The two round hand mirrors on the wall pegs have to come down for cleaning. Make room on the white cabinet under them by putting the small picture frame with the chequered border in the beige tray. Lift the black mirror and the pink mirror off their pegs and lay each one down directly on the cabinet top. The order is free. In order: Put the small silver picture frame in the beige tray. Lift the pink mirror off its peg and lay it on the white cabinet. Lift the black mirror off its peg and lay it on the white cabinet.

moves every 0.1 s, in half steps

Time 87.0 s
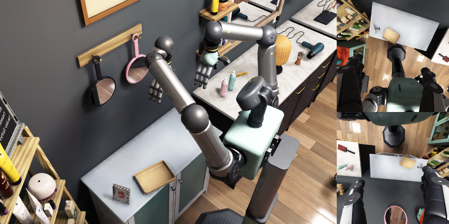C547 R552753541500600500445500416126t500425645i523574647m500574647r477574647e621722574 L502753519500600501556499583126t500576645i523426647m500426647r477426647e530724446

R503498498 L503498498
L504502502498500497500t500496500i500504500m500504500r500504500
L505506507495500489500t500492500i500508500m500508500r500508500
R503500500 L506512515492502479500t500490500i500510500m500510500r500510500
L506518523489502471500t500489500i500510500m500510500r500510500
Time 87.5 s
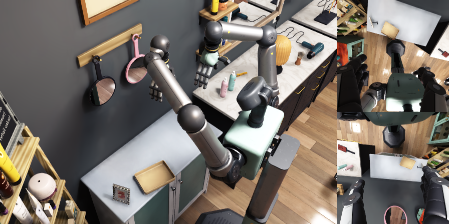C547 R552752540500600500445500416126t500425645i523574647m500574647r477574647e621722574 L503755521512599496556497583115t500567645i523435647m500435647r477435647e526725448

L507526527490500468500t500491500i500510500m500510500r500510500
L509532530490498465500t500492500i500511500m500511500r500511500
L512540531495496465500t500494500i500511500m500511500r500511500e462526527
L514550534499490464500t500494500i500511500m500511500r500511500e454534515
L514564530504484468500t500494500i500511500m500511500r500511500e452534497
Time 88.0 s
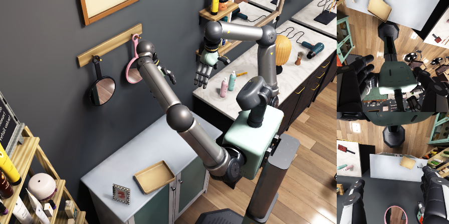C547 R552753541500600500445500416126t500425645i523574647m500574647r477574647e621722574 L505766530543590492549484586089t500557646i523451647m500451647r477451647e517732454

L512580528511480470500t500493499i500511500m500511500r500511500
L508578519512478479500t500492499i500505500m500505500r500505500
L506570508509480489500t500491500i500505500m500505500r500505500
L504558502508484494500t500490500i500503500m500503500r500503500
L505558504509486496500t500498500i500501500m500501500r500501500e512490482
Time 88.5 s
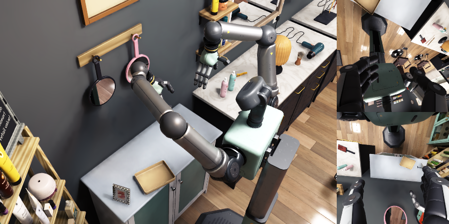C547 R552753540500600500445500416126t500425645i523574647m500574647r477574647e621722574 L506786534556582509530470590070t500547645i523459647m500459647r477459647e511736449

L501568502509486499500t500494500i500505500m500505500r500505500e517486478
L494578495508484504500t500501500i500501500m500501500r500501500e508492477
L486586488506484508500t500497500i500501500m500501500r500501500e498502480
L479594481503486515500t500496500e491508484
L473600475501488519500t500491499i500505499m500505499r500505499e488512486
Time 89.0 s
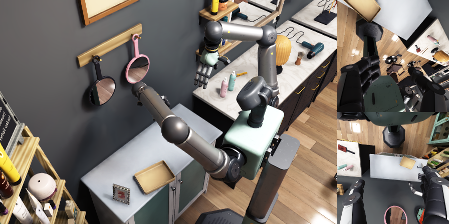C547 R552752541500600500445500416126t500425645i523574647m500574647r477574647e621722574 L502810532548585520520467592065t500543645i523461647m500461647r477461647e512735442

L470598472501492522500t500500499i500500499m500500499r500500499e484514492
L468596469497494524500t500498500i500499500m500499500r500499500e482516496
L467592467495496528500e482516498
L466592465494498529500e481518504
L462592463492498530500e477520506
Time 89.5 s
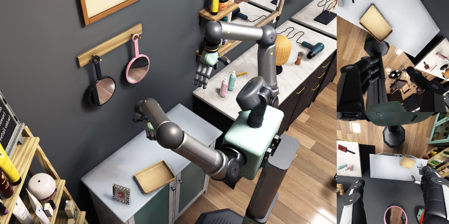C547 R552753540500600500445500416126t500425645i523574647m500574647r477574647e621722574 L492834524529594519523474594062t500541645i523461647m500461647r477461647e507739440

L458590461491500533500e474524508
L458586461491502533500e469532508
L457586460489502532500e462544505
L454588456490502534500e455556502
L456586458490502534500e453564499
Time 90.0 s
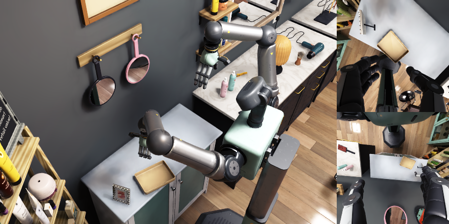C547 R552752541500600500445500416126t500425645i523574647m500574647r477574647e621722574 L477861511497600509531492595062t500540645i523461647m500461647r477461647e498750440

L454586456490502534500e451572500
L452584456491504536500e454578498
L452584456492504537500e456586497
L450586454492502537500e458596493
L449586453495502538500e464604484
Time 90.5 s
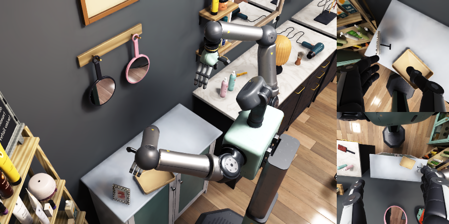C547 R552753541500600500445500416126t500425645i523574647m500574647r477574647e621722574 L463884499465594501534511593062t500540645i523461647m500461647r477461647e485772438

L452582456498502538500e472606478
L453580457499502537500e481606469
L458568461500502532500e489600464
L470548472502502523500e497574465
L483528483503500515500e500546476
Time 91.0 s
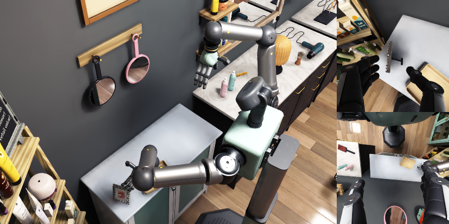C547 R552752540500600500445500416126t500425645i523574647m500574647r477574647e621722574 L451902489441581502532521592062t500540645i523461647m500461647r477461647e481797429

L495510493e500518490
L501500502e499506498
hold
hold
hold
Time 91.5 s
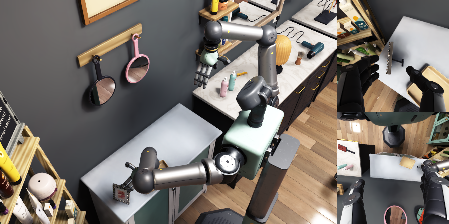C547 R552753541500600500445500416126t500425645i523574647m500574647r477574647e621722574 L451903489440580502531521593062t500540645i523461647m500461647r477461647e481800427

hold
L506496501
hold
hold
L503496500498500501500
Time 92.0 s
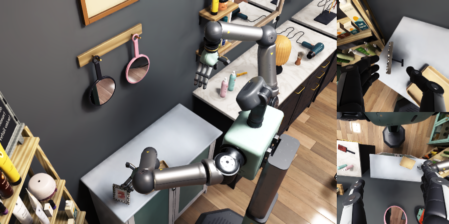C547 R552752540500600500445500416126t500425645i523574647m500574647r477574647e621722574 L451902489440580502531521593062t500540645i523461647m500461647r477461647e481800427

hold
L502500499t500499500i500501500m500501500r500501500
L495510493500502500500t500495500i500505500m500505500r500505500e501516484
L486524488t500492500i500508500m500508500r500508500e505532472
L480534485500502500500t500489500i500511500m500511500r500511500
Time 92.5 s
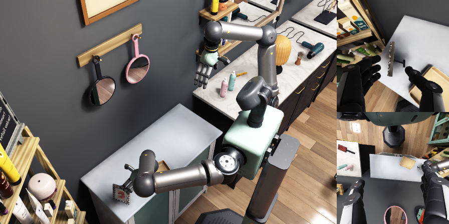C547 R552752540500600500445500416126t500425645i523574647m500574647r477574647e621722574 L449906487440580502532522592053t500536645i523466647m500466647r477466647e482803425

L475540488t500493499i500503500m500503500r500503500
L472540495501502502500t500499500i500501500m500501500r500501500
L473538500t500498500i500502500m500502500r500502500e502526499
L477532502t500495499i500503499m500503499r500503499e502530496
L481526501t500485496i500508498m500508498r500508498e502526499
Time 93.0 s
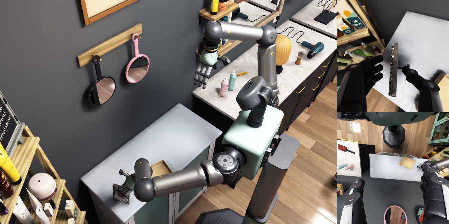C547 R552753541500600500445500416126t500425645i523574647m500574647r477574647e621722574 L441917486440580502533522592041t500529645i523471646m500471646r477471646e483810423

L491512501t500498500i500502500m500502500r500502500
Lt500496499i500503500m500503500r500503500
L503498500t500505502i500499501m500499501r500499501
L503498500t500504501
Lt500501501i500500501m500500501r500500501
L504498502t500501500
L507498503t500495499i500502499m500502499r500502499
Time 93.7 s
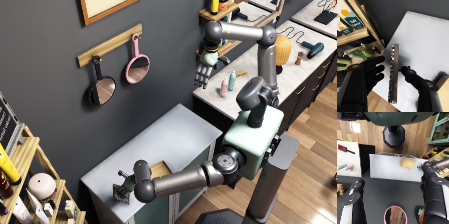C547 R552752540500600500445500416126t500425645i523574647m500574647r477574647e621722574 L440918486440580503533521592036t500527645i523473647m500473647r477473647e483811423

Lt500500501i500502500m500502500r500502500
Lt500496501i500505500m500505500r500505500
Lt500496500
Lt500495500i500505500m500505500r500505500
Lt500494500i500506500m500506500r500506500
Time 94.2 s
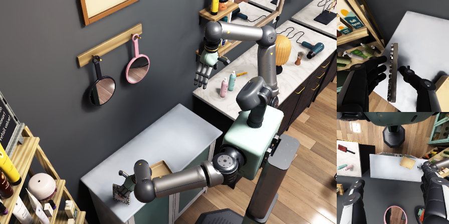C547 R552753540500600500445500416126t500425645i523574647m500574647r477574647e621722574 L440918486440580503533521592027t500523645i523478647m500478647r477478647e483811423

Lt500495500i500505500m500505500r500505500
Lt500495500i500505500m500505500r500505500
Lt500495500i500506500m500506500r500506500
Lt500495500i500505500m500505500r500505500
Lt500495500i500506500m500506500r500506500
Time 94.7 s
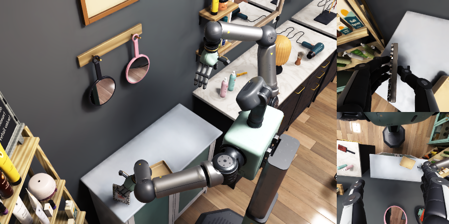C547 R552753540500600500445500416126t500425645i523574647m500574647r477574647e621722574 L440918486440580503533521592012t500516645i523486647m500486647r477486647e483811423

Lt500495500i500506500m500506500r500506500
Lt500495500i500506500m500506500r500506500
Lt500498499i500501499m500501499r500501499
Lt500488494i500505497m500506497r500506497
Lt500478489i500510495m500510495r500510495
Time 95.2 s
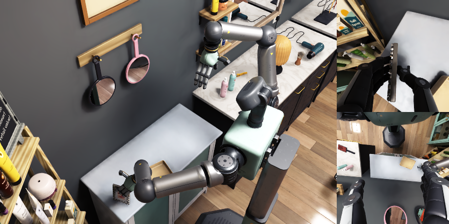C547 R552752540500600500445500416126t500425645i523574647m500574647r477574647e621722574 L440918486440580503533521592006t500514645i523490647m500490647r477490647e483811423

L503496500t500473484i500514493m500514493r500514493
L504480502t500474486i500514494
L505458504t500475486m500514494r500514494
L509432506
L516414508500504500500i500515494
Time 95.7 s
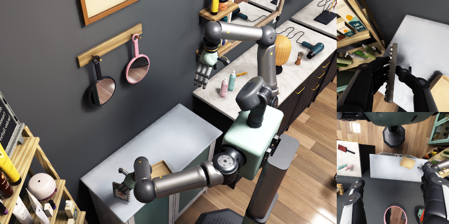C547 R552753540500600500445500416126t500425645i523574647m500574647r477574647e621722574 L441911487440580503533521592004t500511644i523490646m500490646r477490646e483808421

L538428522500514500500
L560452541500526500500
L575476550500532500500
L579492552500534500500e496496512
L580500554500536500500e496500515
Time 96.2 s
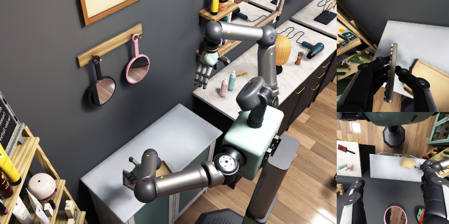C547 R552752540500600500445500416126t500425645i523574647m500574647r477574647e621722574 L456900497443580517554521582004t500511644i523490647m500490646r477490646e483804420

L579502552500536500500e496504515
L580502554500536500500e494508519
L579500552501536502500e495506521
L573500548501534502500
L568500545500532500500
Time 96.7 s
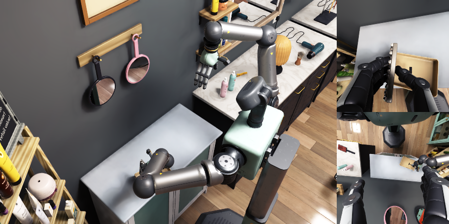C547 R552753540500600500445500416126t500425645i523574647m500574647r477574647e621722574 L475901510450580533575522562004t500511644i523490647m500490647r477490646e482805425

L553500533502524499500
L536498523502516499500
L520498511500508500500
hold
hold
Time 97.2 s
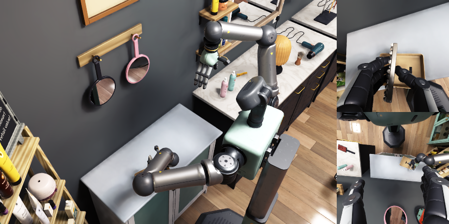C547 R552753540500600500445500416126t500425645i523574647m500574647r477574647e621722574 L485901517456580541585522549004t500511644i523490647m500490647r477490647e481806428

hold
L505514504498498501500
L507534507498496504500
L509550509496494508500
L509556509496492508500
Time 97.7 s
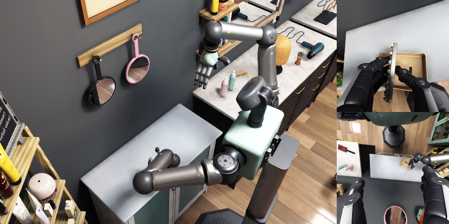C547 R552752540500600500445500416126t500425645i523574647m500574647r477574647e621722574 L486907518454580539583524550004t500511644i523490647m500490647r477490647e481811434

L509546506496494505500
L507532503498496504500e501518533
L504522499
L502516499t500482491i500511495m500511495r500511495
L503508498498500501500t500494498i500504499m500504499r500504499
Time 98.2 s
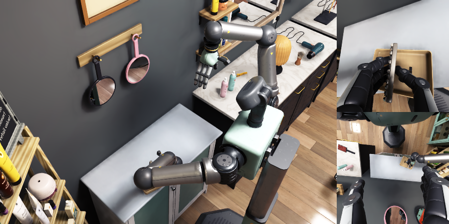C547 R552753541500600500445500416126t500425645i523574647m500574647r477574647e621722574 L487918519449578535580528553004t500511644i523490647m500490647r477490647e481816441

Lt500501500i500499500m500499500r500499500
hold
Lt500501500i500499500m500499500r500499500
Li500499500m500499500r500499500
Lt500502500i500497500m500497500r500497500
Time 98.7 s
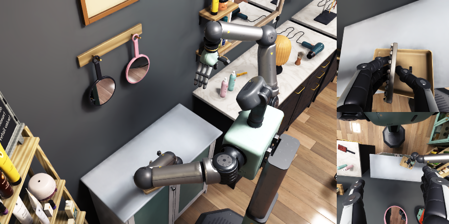C547 R552753541500600500445500416126t500425645i523574647m500574647r477574647e621722574 L487918519449578535580529553008t500514645i523488647m500488647r477488647e481817442

Lt500507500i500492500m500493500r500493500
Lt500513500i500490500m500490500r500490500
Lt500512500i500491500m500491500r500491500
Lt500507500
Lt500502500
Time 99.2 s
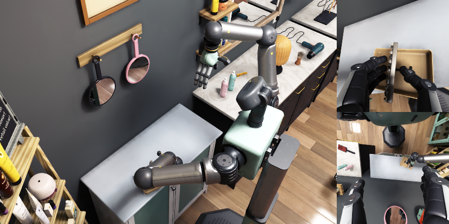C547 R552753540500600500445500416126t500425645i523574647m500574647r477574647e621722574 L487918519449579535580529553030t500525645i523478647m500478647r477478647e481817442

hold
hold
R498498504494502499500t500503500i500497500m500497500r500497500 L507478503
R491498509488506496500t500507500i500493500m500493500r500493500 L511454505
R483496514478510493500t500510500i500490500m500490500r500490500e470526544 L516426508
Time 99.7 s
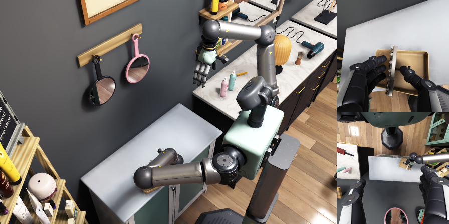C547 R551752541501600496443497418125t500428645i523570647m500570647r477570647e620723576 L488913520449578535580528553031t500525645i523477647m500477647r477477647e481816442

R479496519471512491500t500511500i500490500m500490500r500490500e461538559 L515408511t500501500i500498500m500498500r500498500
R476496525468514489500t500509499i500490499m500490499r500490499 L502396516502500499500t500504500i500495500m500495500r500495500
R475496523466516490500t500507500i500489500m500489500r500489500 L484392519t500506500i500493500m500493500r500493500
R474494518467516491500t500506500i500489500m500489500r500489500 L468392518504500499500t500506500
R476494517467516491500t500506500i500489500m500489500r500489500 L461396518507502500500
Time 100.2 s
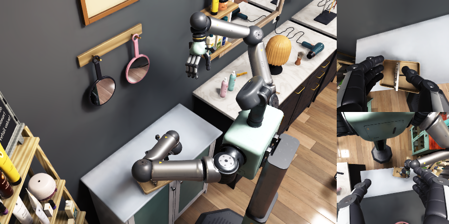C547 R543751547508593464431479431094t500441646i523553647m500553647r477553647e611733591 L484884525450578538581526553042t500530645i523471647m500471647r477471647e480803442

R473496517467518491500t500507500i500489500m500489500r500489500 L457400518509502499500
R471498521469518490500t500508500i500489500m500489500r500489500 L455398520509500499500
R469498522470518492500t500508499i500488500m500488500r500488500 L453398521510500500500e509452464
R470498524468520493500t500509499i500488500m500488500r500488500 L456400521510500503500
R470498524468520493500t500510500i500489500m500489500r500489500 L458396520513498505500
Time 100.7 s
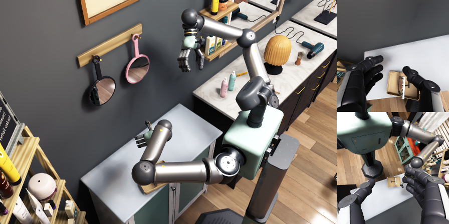C547 R533750552506577436418467453067t500451645i523536647m500536647r477536647e607744602 L471857530450574545581521555044t500532645i523470647m500470647r477470647e482790431

R472498522469520495500t500510500i500495500m500495500r500495500 L459400519515498507500
R471500521469522495500t500510500i500495500m500495500r500495500 L458400517516496508500
R469500522469522495500t500510500 L460400516517496510500
R467500523472524495500t500511500 L461400518520494511500
R465502523472524495500t500506499i500496499m500496499r500496499 L459398519524494513500e508480484
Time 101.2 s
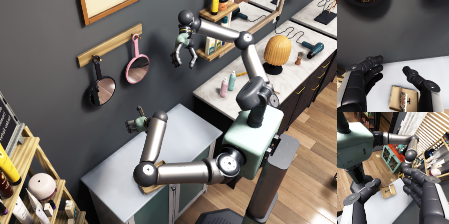C547 R523750559494556417409463481048t500464645i523530647m500530647r477530647e607753609 L459829536442561554577518562044t500532645i523470647m500470647r477470647e484783425

R465502523472526498500t500501500i500499500m500499500r500499500 L461400518525494514500e507486483
R466502524472526498500t500502500 L460398516529492516500e505494487
R467502523474526498500t500503500i500501500m500501500r500501500 L460400516530492518500e505496487
R463504524474528498500t500503500i500501500m500501500r500501500 L460398516530494518500
R465502523476530500500 L463400517530496518500
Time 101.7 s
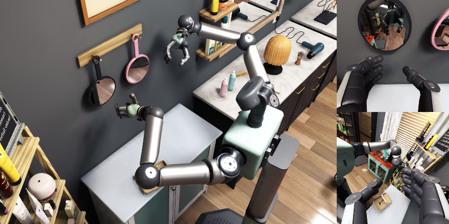C547 R512750565473534410408464513044t500468645i523530647m500530647r477530647e611757613 L448802541431536563570512570044t500532645i523470647m500470647r477470647e486780421

R465504523476532500500 L462400515533496519500
R465504523478532501500 L460400516533498519500
R466506521480532502500e526502509 L462402515530500518500
R466506521482532503500e527500508 L463404514528502515500
R466508521482534503500 L468410513524502513500
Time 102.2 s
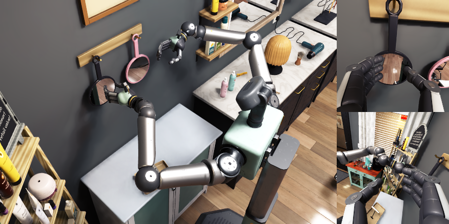C547 R501752572447516417417469547044t500468645i523530647m500530647r477530647e619756615 L436775545427508568569502573044t500532645i523470647m500470647r477470647e486782419

R469506519483536504500 L474430508517502510500
R472508520486536505500 L485456506510502507500
R473508517489536505500 L495476503
R474508516489536505500
R476508515491536504500e516508506 L503498498503500500500
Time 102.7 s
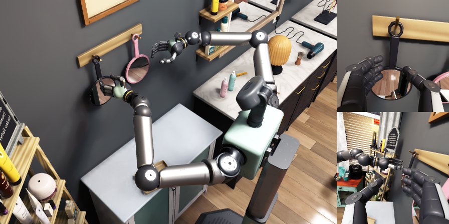C547 R492754578421504438440473575044t500468645i523530647m500530647r477530647e627754615 L433766547428500569569500572044t500532645i523470647m500470647r477470647e486782420

R478508513491536504500
R479510515491538504500e507510507
R479510512493538505500e503506505
R481512511493538505500
R483510510492538503500
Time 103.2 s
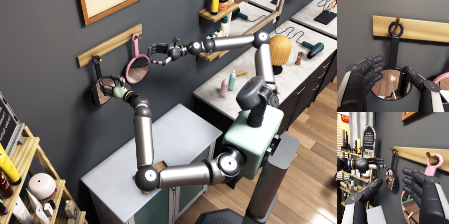C547 R485757583405497469470478593044t500468645i523530647m500530647r477530647e630756616 L433766547428500569569500572044t500532645i523470647m500470647r477470647e486782419

R485508510494536502500
R487510509494538502500
R486512508494538502500
R489510508494538502500
R489510508491538501500e461462466
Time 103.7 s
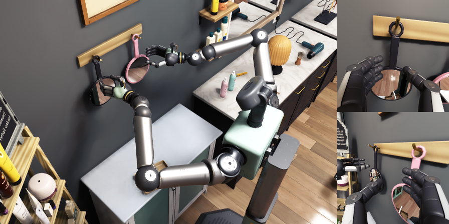C547 R481760586400494503504484599044t500468645i523530647m500530647r477530647e626751612 L433766547428500569569500572044t500532645i523470647m500470647r477470647e486782419

R489510508491538501500e454450452
R490512507493538500500e447452447
R492510506492538499500
R493508507492538499500
R491508509490540500500
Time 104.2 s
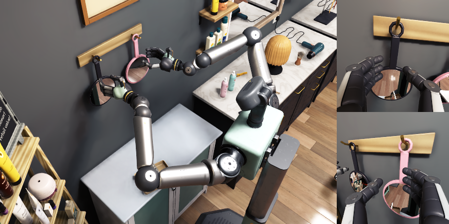C547 R478763589407496537537491592044t500468645i523530647m500530647r477530647e612739599 L433766547428500569569500572044t500532645i523470647m500470647r477470647e486782419

R491510509491540501500
R491510509491538501500
R493508507490536500500
R495508506490534500500e421496423
R499506506493528500500e442492428
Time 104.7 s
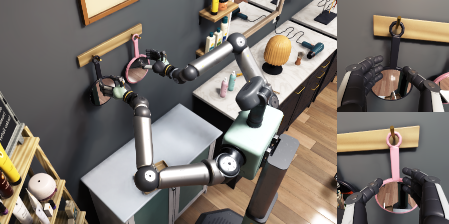C547 R475766591424499564564498576044t500468645i523530647m500530647r477530647e590737582 L432767547428500569569500572044t500532645i523470647m500470647r477470647e486782419

R502502503496520501500
Re479502473
hold
hold
hold
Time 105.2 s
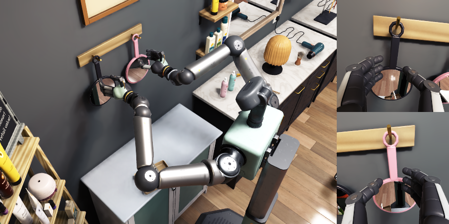C547 R475767592428500569569500572044t500468645i523530647m500530647r477530647e586736575 L433766547428500569569500572044t500532645i523470647m500470647r477470647e486782419

hold
hold
hold
R507496500 L504498499
hold
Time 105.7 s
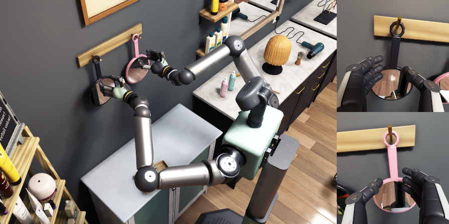C547 R475766591428500569569500572044t500468645i523530647m500530647r477530647e586736575 L432767546428500569569500572044t500532645i523470647m500470647r477470647e486782419

hold
L506498501
hold
R497496507 L499496506
R488488521 L492494516
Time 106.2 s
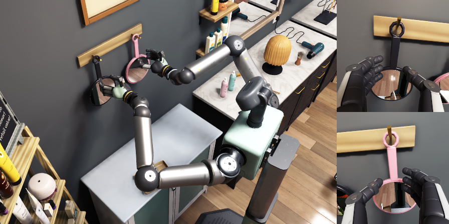C547 R474766592428500569569500572044t500468645i523530647m500530647r477530647e586736575 L432766547428500569569500572044t500532645i523470647m500470647r477470647e486782420

R478484535 L482492527e493490532
R473488541 L474490536e494488536
R473492538 L472490537498498501500
R476496529 L475494530
R486498518 L479496522
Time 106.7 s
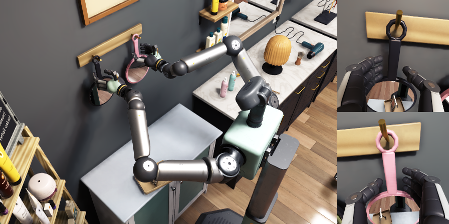C547 R466764602428500569569500572044t500468645i523530647m500530647r477530647e585739579 L424765556427500568568500573044t500532645i523470647m500470647r477470647e484780428

L483496517
R503496498 L491496511
L499498506
hold
hold
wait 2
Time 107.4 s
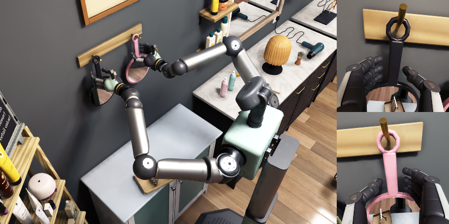C547 R466764602428500569569500572044t500468645i523530647m500530647r477530647e585739579 L421765558427500568568500573044t500532645i523470647m500470647r477470647e484780432

R506498501
R507498503 L507496503
hold
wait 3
Rt500502500i500498500m500498500r500498500 Lt500498500i500503500m500503500r500503500
R503496498t500503500 L504498499t500497499i500503499m500502499r500503499
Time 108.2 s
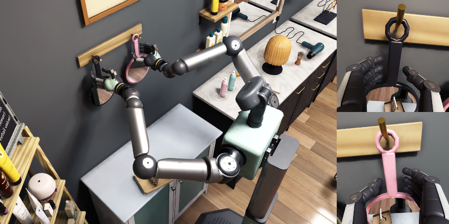C547 R466764602428500569569500572044t500468645i523530647m500530647r477530647e585739579 L421765558427500568568500573044t500532645i523470647m500470647r477470647e484780432

Rt500512497i500494499m500494499r500494499 Lt500488497i500507498m500507498r500507498
Rt500503500i500498500m500498500r500498500 Lt500497500i500503500m500503500r500503500
Rt500504500i500495500m500495500r500495500 Lt500496500i500505500m500505500r500505500
Rt500504501i500493500m500493500r500493500 Lt500496502i500507501m500507501r500507501
Rt500508500i500490500m500490500r500490500 Lt500492501i500505500m500510500r500506500
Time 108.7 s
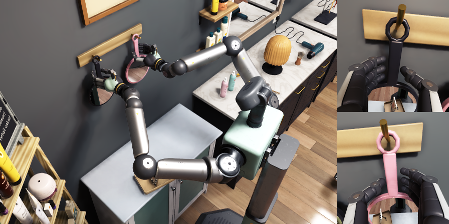C547 R466764602428500569569500572031t500475645i523524646m500524646r477524646e585739579 L422765558427500568568500573031t500525644i523477647m500477646r477477646e484780432

Rt500507498i500497499m500497499r500497499 Lt500496500i500505500m500505500r500505500
Rt500516494i500494498m500494498r500494498 Lt500498500i500505500m500505500r500505500
Rt500523489i500490496m500490496r500489496 Lt500491496i500505498m500504498r500505498
Rt500523490i500489496m500488496r500488496 Lt500481493i500509497m500509497r500509497
R506498501t500522490i500487496m500486495r500485495 L504494499t500474488i500511495m500512495r500511495
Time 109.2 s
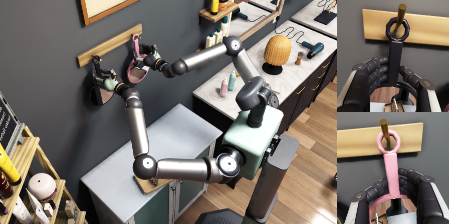C547 R466763602428500569569500572021t500481643i523519646m500520646r477520646e585739579 L421765558427500568568500573022t500522645i523482646m500482647r477482646e484780432

R507488500 L508486497t500474488i500512496m500513495r500512496
R512480496 L513478494t500474488i500513495m500514495r500514495
R523478484 L524478485i500514495
R535482473 L535480473
R542486463 L542486463
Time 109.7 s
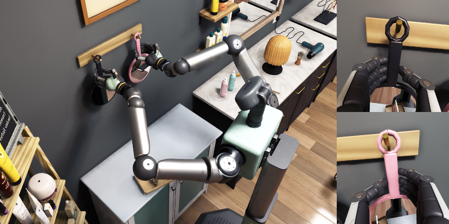C547 R469761599428500569569500572020t500482643i523519646m500519646r477520646e587737578 L425762555427500568568500573020t500520644i523482646m500482646r477482646e485779429

R546488458 L547490459
R548496457e510480473 L549496458
R549498458e516468454 L549498458
R540500467e516470450 L540498467
R531500478e513478456 L530498476
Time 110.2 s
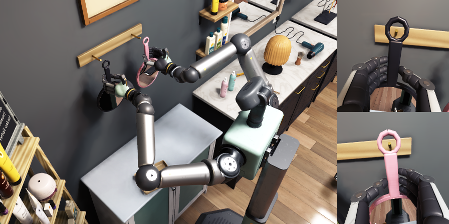C547 R480760588428500569569500572020t500482643i523519646m500519646r477520646e593730569 L436761543427500569569500573020t500520644i523482646m500482646r477482646e487779418

R517500490e504490475 L516500491
hold
hold
hold
L507498500
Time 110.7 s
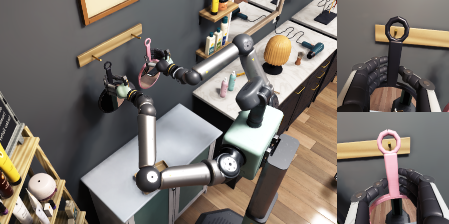C547 R482760587428500569569500572020t500482643i523519646m500519646r477520646e594728566 L437761543427500569569500573020t500520644i523482646m500482646r477482646e487779417

R508502497e496510501 L508502497e500508500
R508516497e496522501 L508514497e500520500
R506532498e493536500 L506530498e500534503
R504544502e491544501 L504544502e498544501
R502548503e491546501 L502548503e498546501
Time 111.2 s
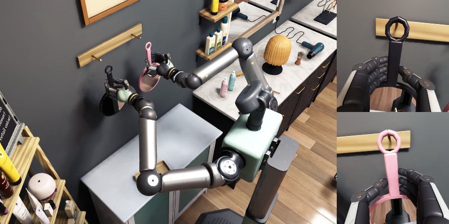C547 R482767586428500569569500572020t500482643i523519646m500519646r477520646e594734566 L438768542427500568568500573020t500520644i523482646m500482646r477482646e488786417

R504544502e493546500 L504544502e498544501
R506538501e496544501 L506538501e498542501
R507534500e496542501 L507534500e500542503
R507536500e496542501 L507534500e500542503
R507538500e494544502 L507536500e500542503
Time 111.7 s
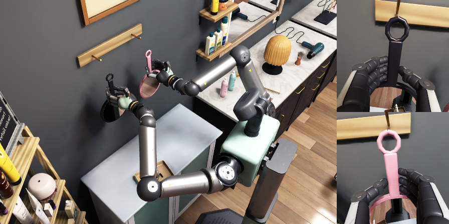C547 R482779587428500569569500572020t500482643i523519646m500519646r477520646e593745566 L438780542427500569569500573020t500520644i523482646m500482646r477482646e487797416

R506536501t500521491i500486495m500486495e494544502 L506536501e500540503
R504534502e496542501 L504534502e500540503
R504536499e496544501 L504536502e500540503
R504536499e496544501 L506536501e500542503
R506530501e498542501 L506530498e500540503
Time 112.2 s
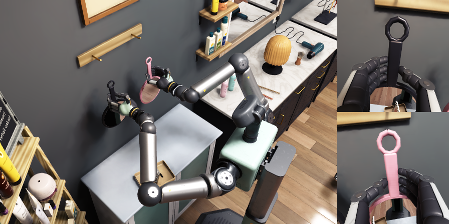C547 R482790586428500569569500572020t500481643i523519646m500519646r477519646e593756566 L438791542427500569569500573020t500520644i523482646m500482646r477482646e488808417

R506518501e500534500 L504518499e499530506
L506504501
hold
hold
Lm500515494
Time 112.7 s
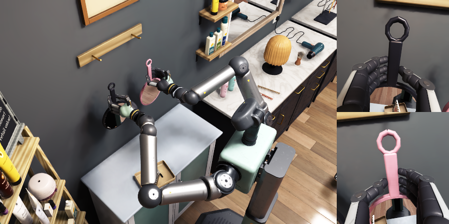C547 R482792587428500569569500572020t500481643i523519646m500519646r477519646e594760566 L438793542427500569569500573020t500520644i523482646m500482646r477482646e488811417

hold
R506504501 L504504502499498498500
R515520507498500497500 L509520506498494494500
R525542512494498492500 L515542514497490490500
R538566519489496488500 L521568522496482483500
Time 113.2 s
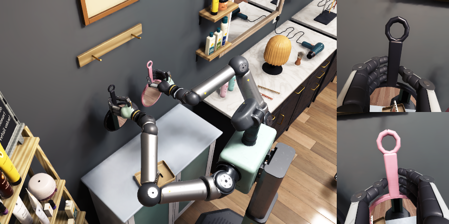C547 R483795587428502569569499572020t500481643i523519646m500519646r477519646e595761568 L438797543425503566566499575020t500520644i523482646m500482646r477482646e487811420

R545582525486494483500 L524588527492476479500
R548590527485492482500 L525594529493474476500
R550594526486492480500 L525598529493472476500e494478612
R548594523487494482500 L524598527493472476500e510458618
R548594523486494480500e521524554 L525598524492472474500e526446619
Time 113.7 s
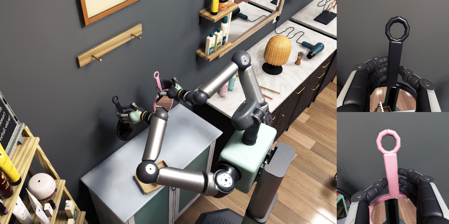C547 R495820594425522563564498577020t500481643i523518646m500519646r477519646e601765584 L443822550415522549548492587020t500520644i523482646m500482646r477482646e485805446

R548592523485492482500e526528560 L525598524492472474500e540438619
R548592523485492482500e523536564 L525596524492470474500e550440616
R548594523486494480500e522556580 L523594525493470476500e552460612
R548596523486494480500e527570586 L523598525492472474500e550484609
R546594524486492480500e533572582 L520598525492472474500e548500603
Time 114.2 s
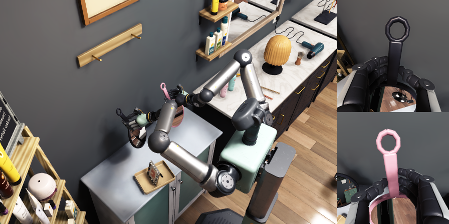C547 R507847600427543554559497581020t500481643i523518646m500519646r477519646e608776602 L449850557413544524522490597020t500520644i523482646m500482646r477482646e497793476

R545594522486492480500e538580581 L522598524492472474500e550510602
R544592520486492480500e541582572 L523598523494474475500e553520600
R545592519485492482500e545588566 L522598524494474475500e551536589
R545592519485494482500e549588559 L518596522494474475500e535562581
R539594521485494479500e544584545 L514592517496474473500e519578568
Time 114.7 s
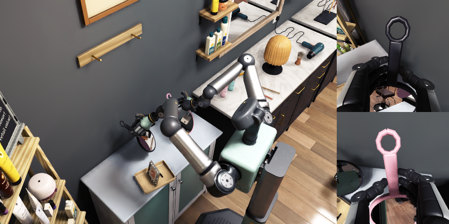C547 R519873607433561542552499585020t500481644i523518645m500519646r477519646e620798621 L454877564423564499495495600020t500520644i523483646m500482646r477482646e510800501

R528596522484494474500e530580535 L505588507498476472500
R515594521482494471500e509562523 L495580496502478472500
R498588518481496469500e474536508 L487572485506478471500
R483582517481498467500e444518498 L481566477508478470500
R472576515481500467500t500521491i500488496r500485494e424514490 L478562472510480469500
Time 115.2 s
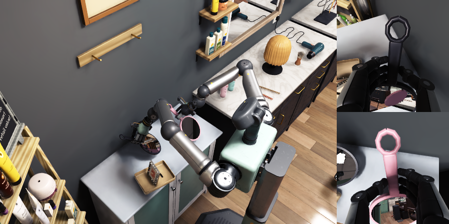C547 R522903615453584526548500588020t500481644i523518645m500519646r477519646e618812626 L453903563447583484469499595020t500520644i523483646m500482646r477482646e509818508

R469570515481500467500 L478558472511480470500
R473568514482500468500 L479556471512478472500
R481564511485500472500 L485556472513478474500
R486562508486500473500 L495556469514478475500
R489558505487500475500 L504554468515476477500
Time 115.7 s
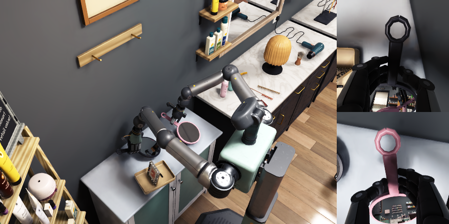C547 R516923618478597512548500588020t500481644i523518645m500519646r477519646e598819621 L449920557473595485451499587020t500520644i523483646m500482646r477482646e504831505

R491558504487500475500 L505554465515474477500
R491552501489500478500 L506552467514476478500t500475489i500513496r500515494
R496538501494500485500 L508546470513478481500
R498528501496500491500 L509536474511482485500
R500522500495500493500 L508526480507488490500
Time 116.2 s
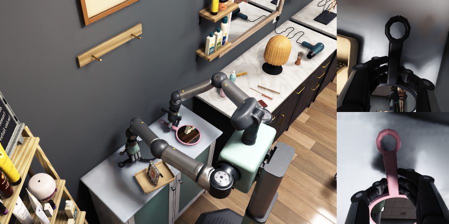C547 R514936619495600503548500588020t500480644i523518645m500518646r477518645e584827615 L450934550493600494433500574020t500520644i523483646m500482646r477482646e497839497

R502520499497500495500 L510522486507492493500
R502520499499500496500 L509520491508494494500
R500516497499500496500 L506520491507496495500
R500508497 L506518491504496495500
L504514492504496495500
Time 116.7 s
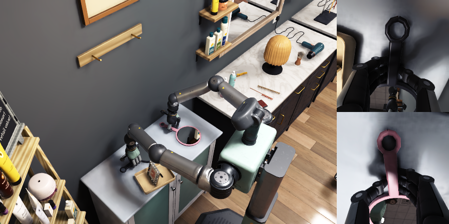C547 R514940619500600501548500588020t500480644i523518646m500518646r477518645e580830612 L451941548499600498429500570020t500520644i523482646m500482646r477482646e495843493

L505508497
R502504499
hold
hold
R502502499t500515494i500492497m500492497r500491497 L505504497500500500500t500483494i500509498m500510497r500510497
R502498499500500500500t500504499i500498500m500498500r500498500 L505498497t500496499i500502500m500502500r500502500
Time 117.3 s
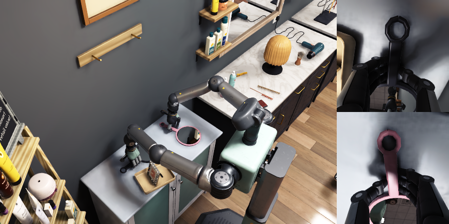C547 R514940619499600501548500588020t500480644i523518646m500518646r477518645e580831612 L451941548499600499428500569020t500520644i523482646m500482646r477482646e495843493

Rt500499500i500501500m500501500r500501500 Lt500501500i500499500m500499500r500499500
L504498495
Rt500499500i500501500m500501500r500501500 Lt500500499i500499500m500499500r500499500
R502494496t500499500i500501500m500501500 L504494495t500500499i500499500m500499500r500499500
R502480496t500496500i500504500m500504500r500503500 L505482497t500503500i500496500m500496500r500496500
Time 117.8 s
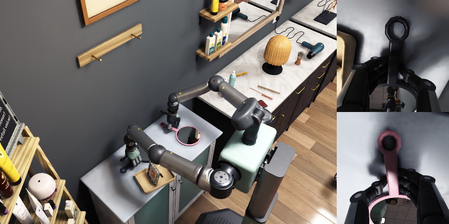C547 R514940619500600500548500588025t500478644i523520646m500520646r477520645e580830612 L451940548499600499428500569025t500523644i523480647m500480647r477480647e494843492

R503462498t500491500i500508500m500508500r500509500 L505464497t500508500i500491500m500491500r500492500
R504440495t500489500i500510500m500510500r500511500 L505442494t500511500i500489500m500489500r500490500
R510424490t500492501r500508501 L507426493t500508500m500492500
R517414483 L509414491r500495500e495440489
R524412475 L510410490e495432486
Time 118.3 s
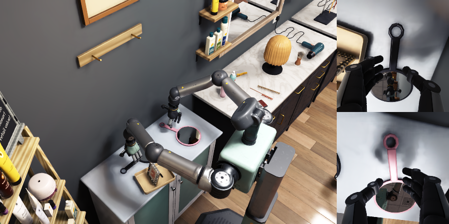C547 R515924617499600501548500588044t500468645i523530646m500530646r477530646e585820614 L452924548499600500428500569044t500532645i523469647m500470647r477470647e491831487

R527418476t500499500 L512416489e503436493
R525428477 L512426489e505442494
R518446480 L509444491e508456501
R512466486 L505466494
R505482494 L502484496
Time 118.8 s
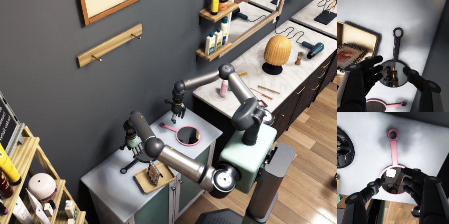C547 R521907612499600501548500588046t500467645i523531646m500531646r477531646e592810616 L453907546499600499428500569045t500532644i523469647m500469647r477469647e491817483

hold
hold
L503498498
hold
hold
R500498497 L501498494
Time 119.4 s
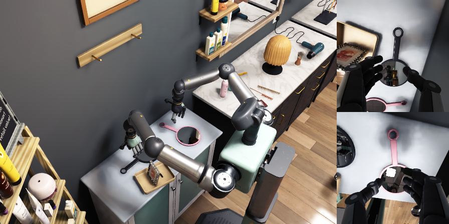C547 R521906612499600501548500588046t500467645i523531646m500531646r477531646e592810616 L453907546499600499428500569045t500532644i523469647m500469647r477469647e491816483

R499498496 L500498493
hold
hold
R502498496
hold
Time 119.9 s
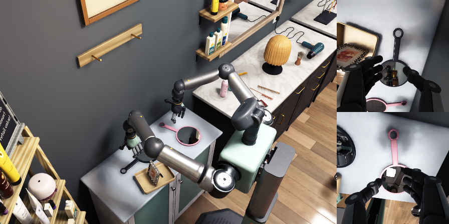C547 R521906612499600501548500588046t500467645i523531646m500531646r477531646e592810616 L453907545499600499428500569045t500532644i523469647m500469647r477469647e490816482

hold
hold
hold
hold
hold
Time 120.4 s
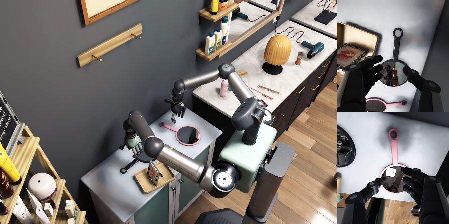C547 R521906612499600501548500588046t500467645i523531646m500531646r477531646e592810616 L453907545499600499428500569045t500532644i523469647m500469647r477469647e490816482

done
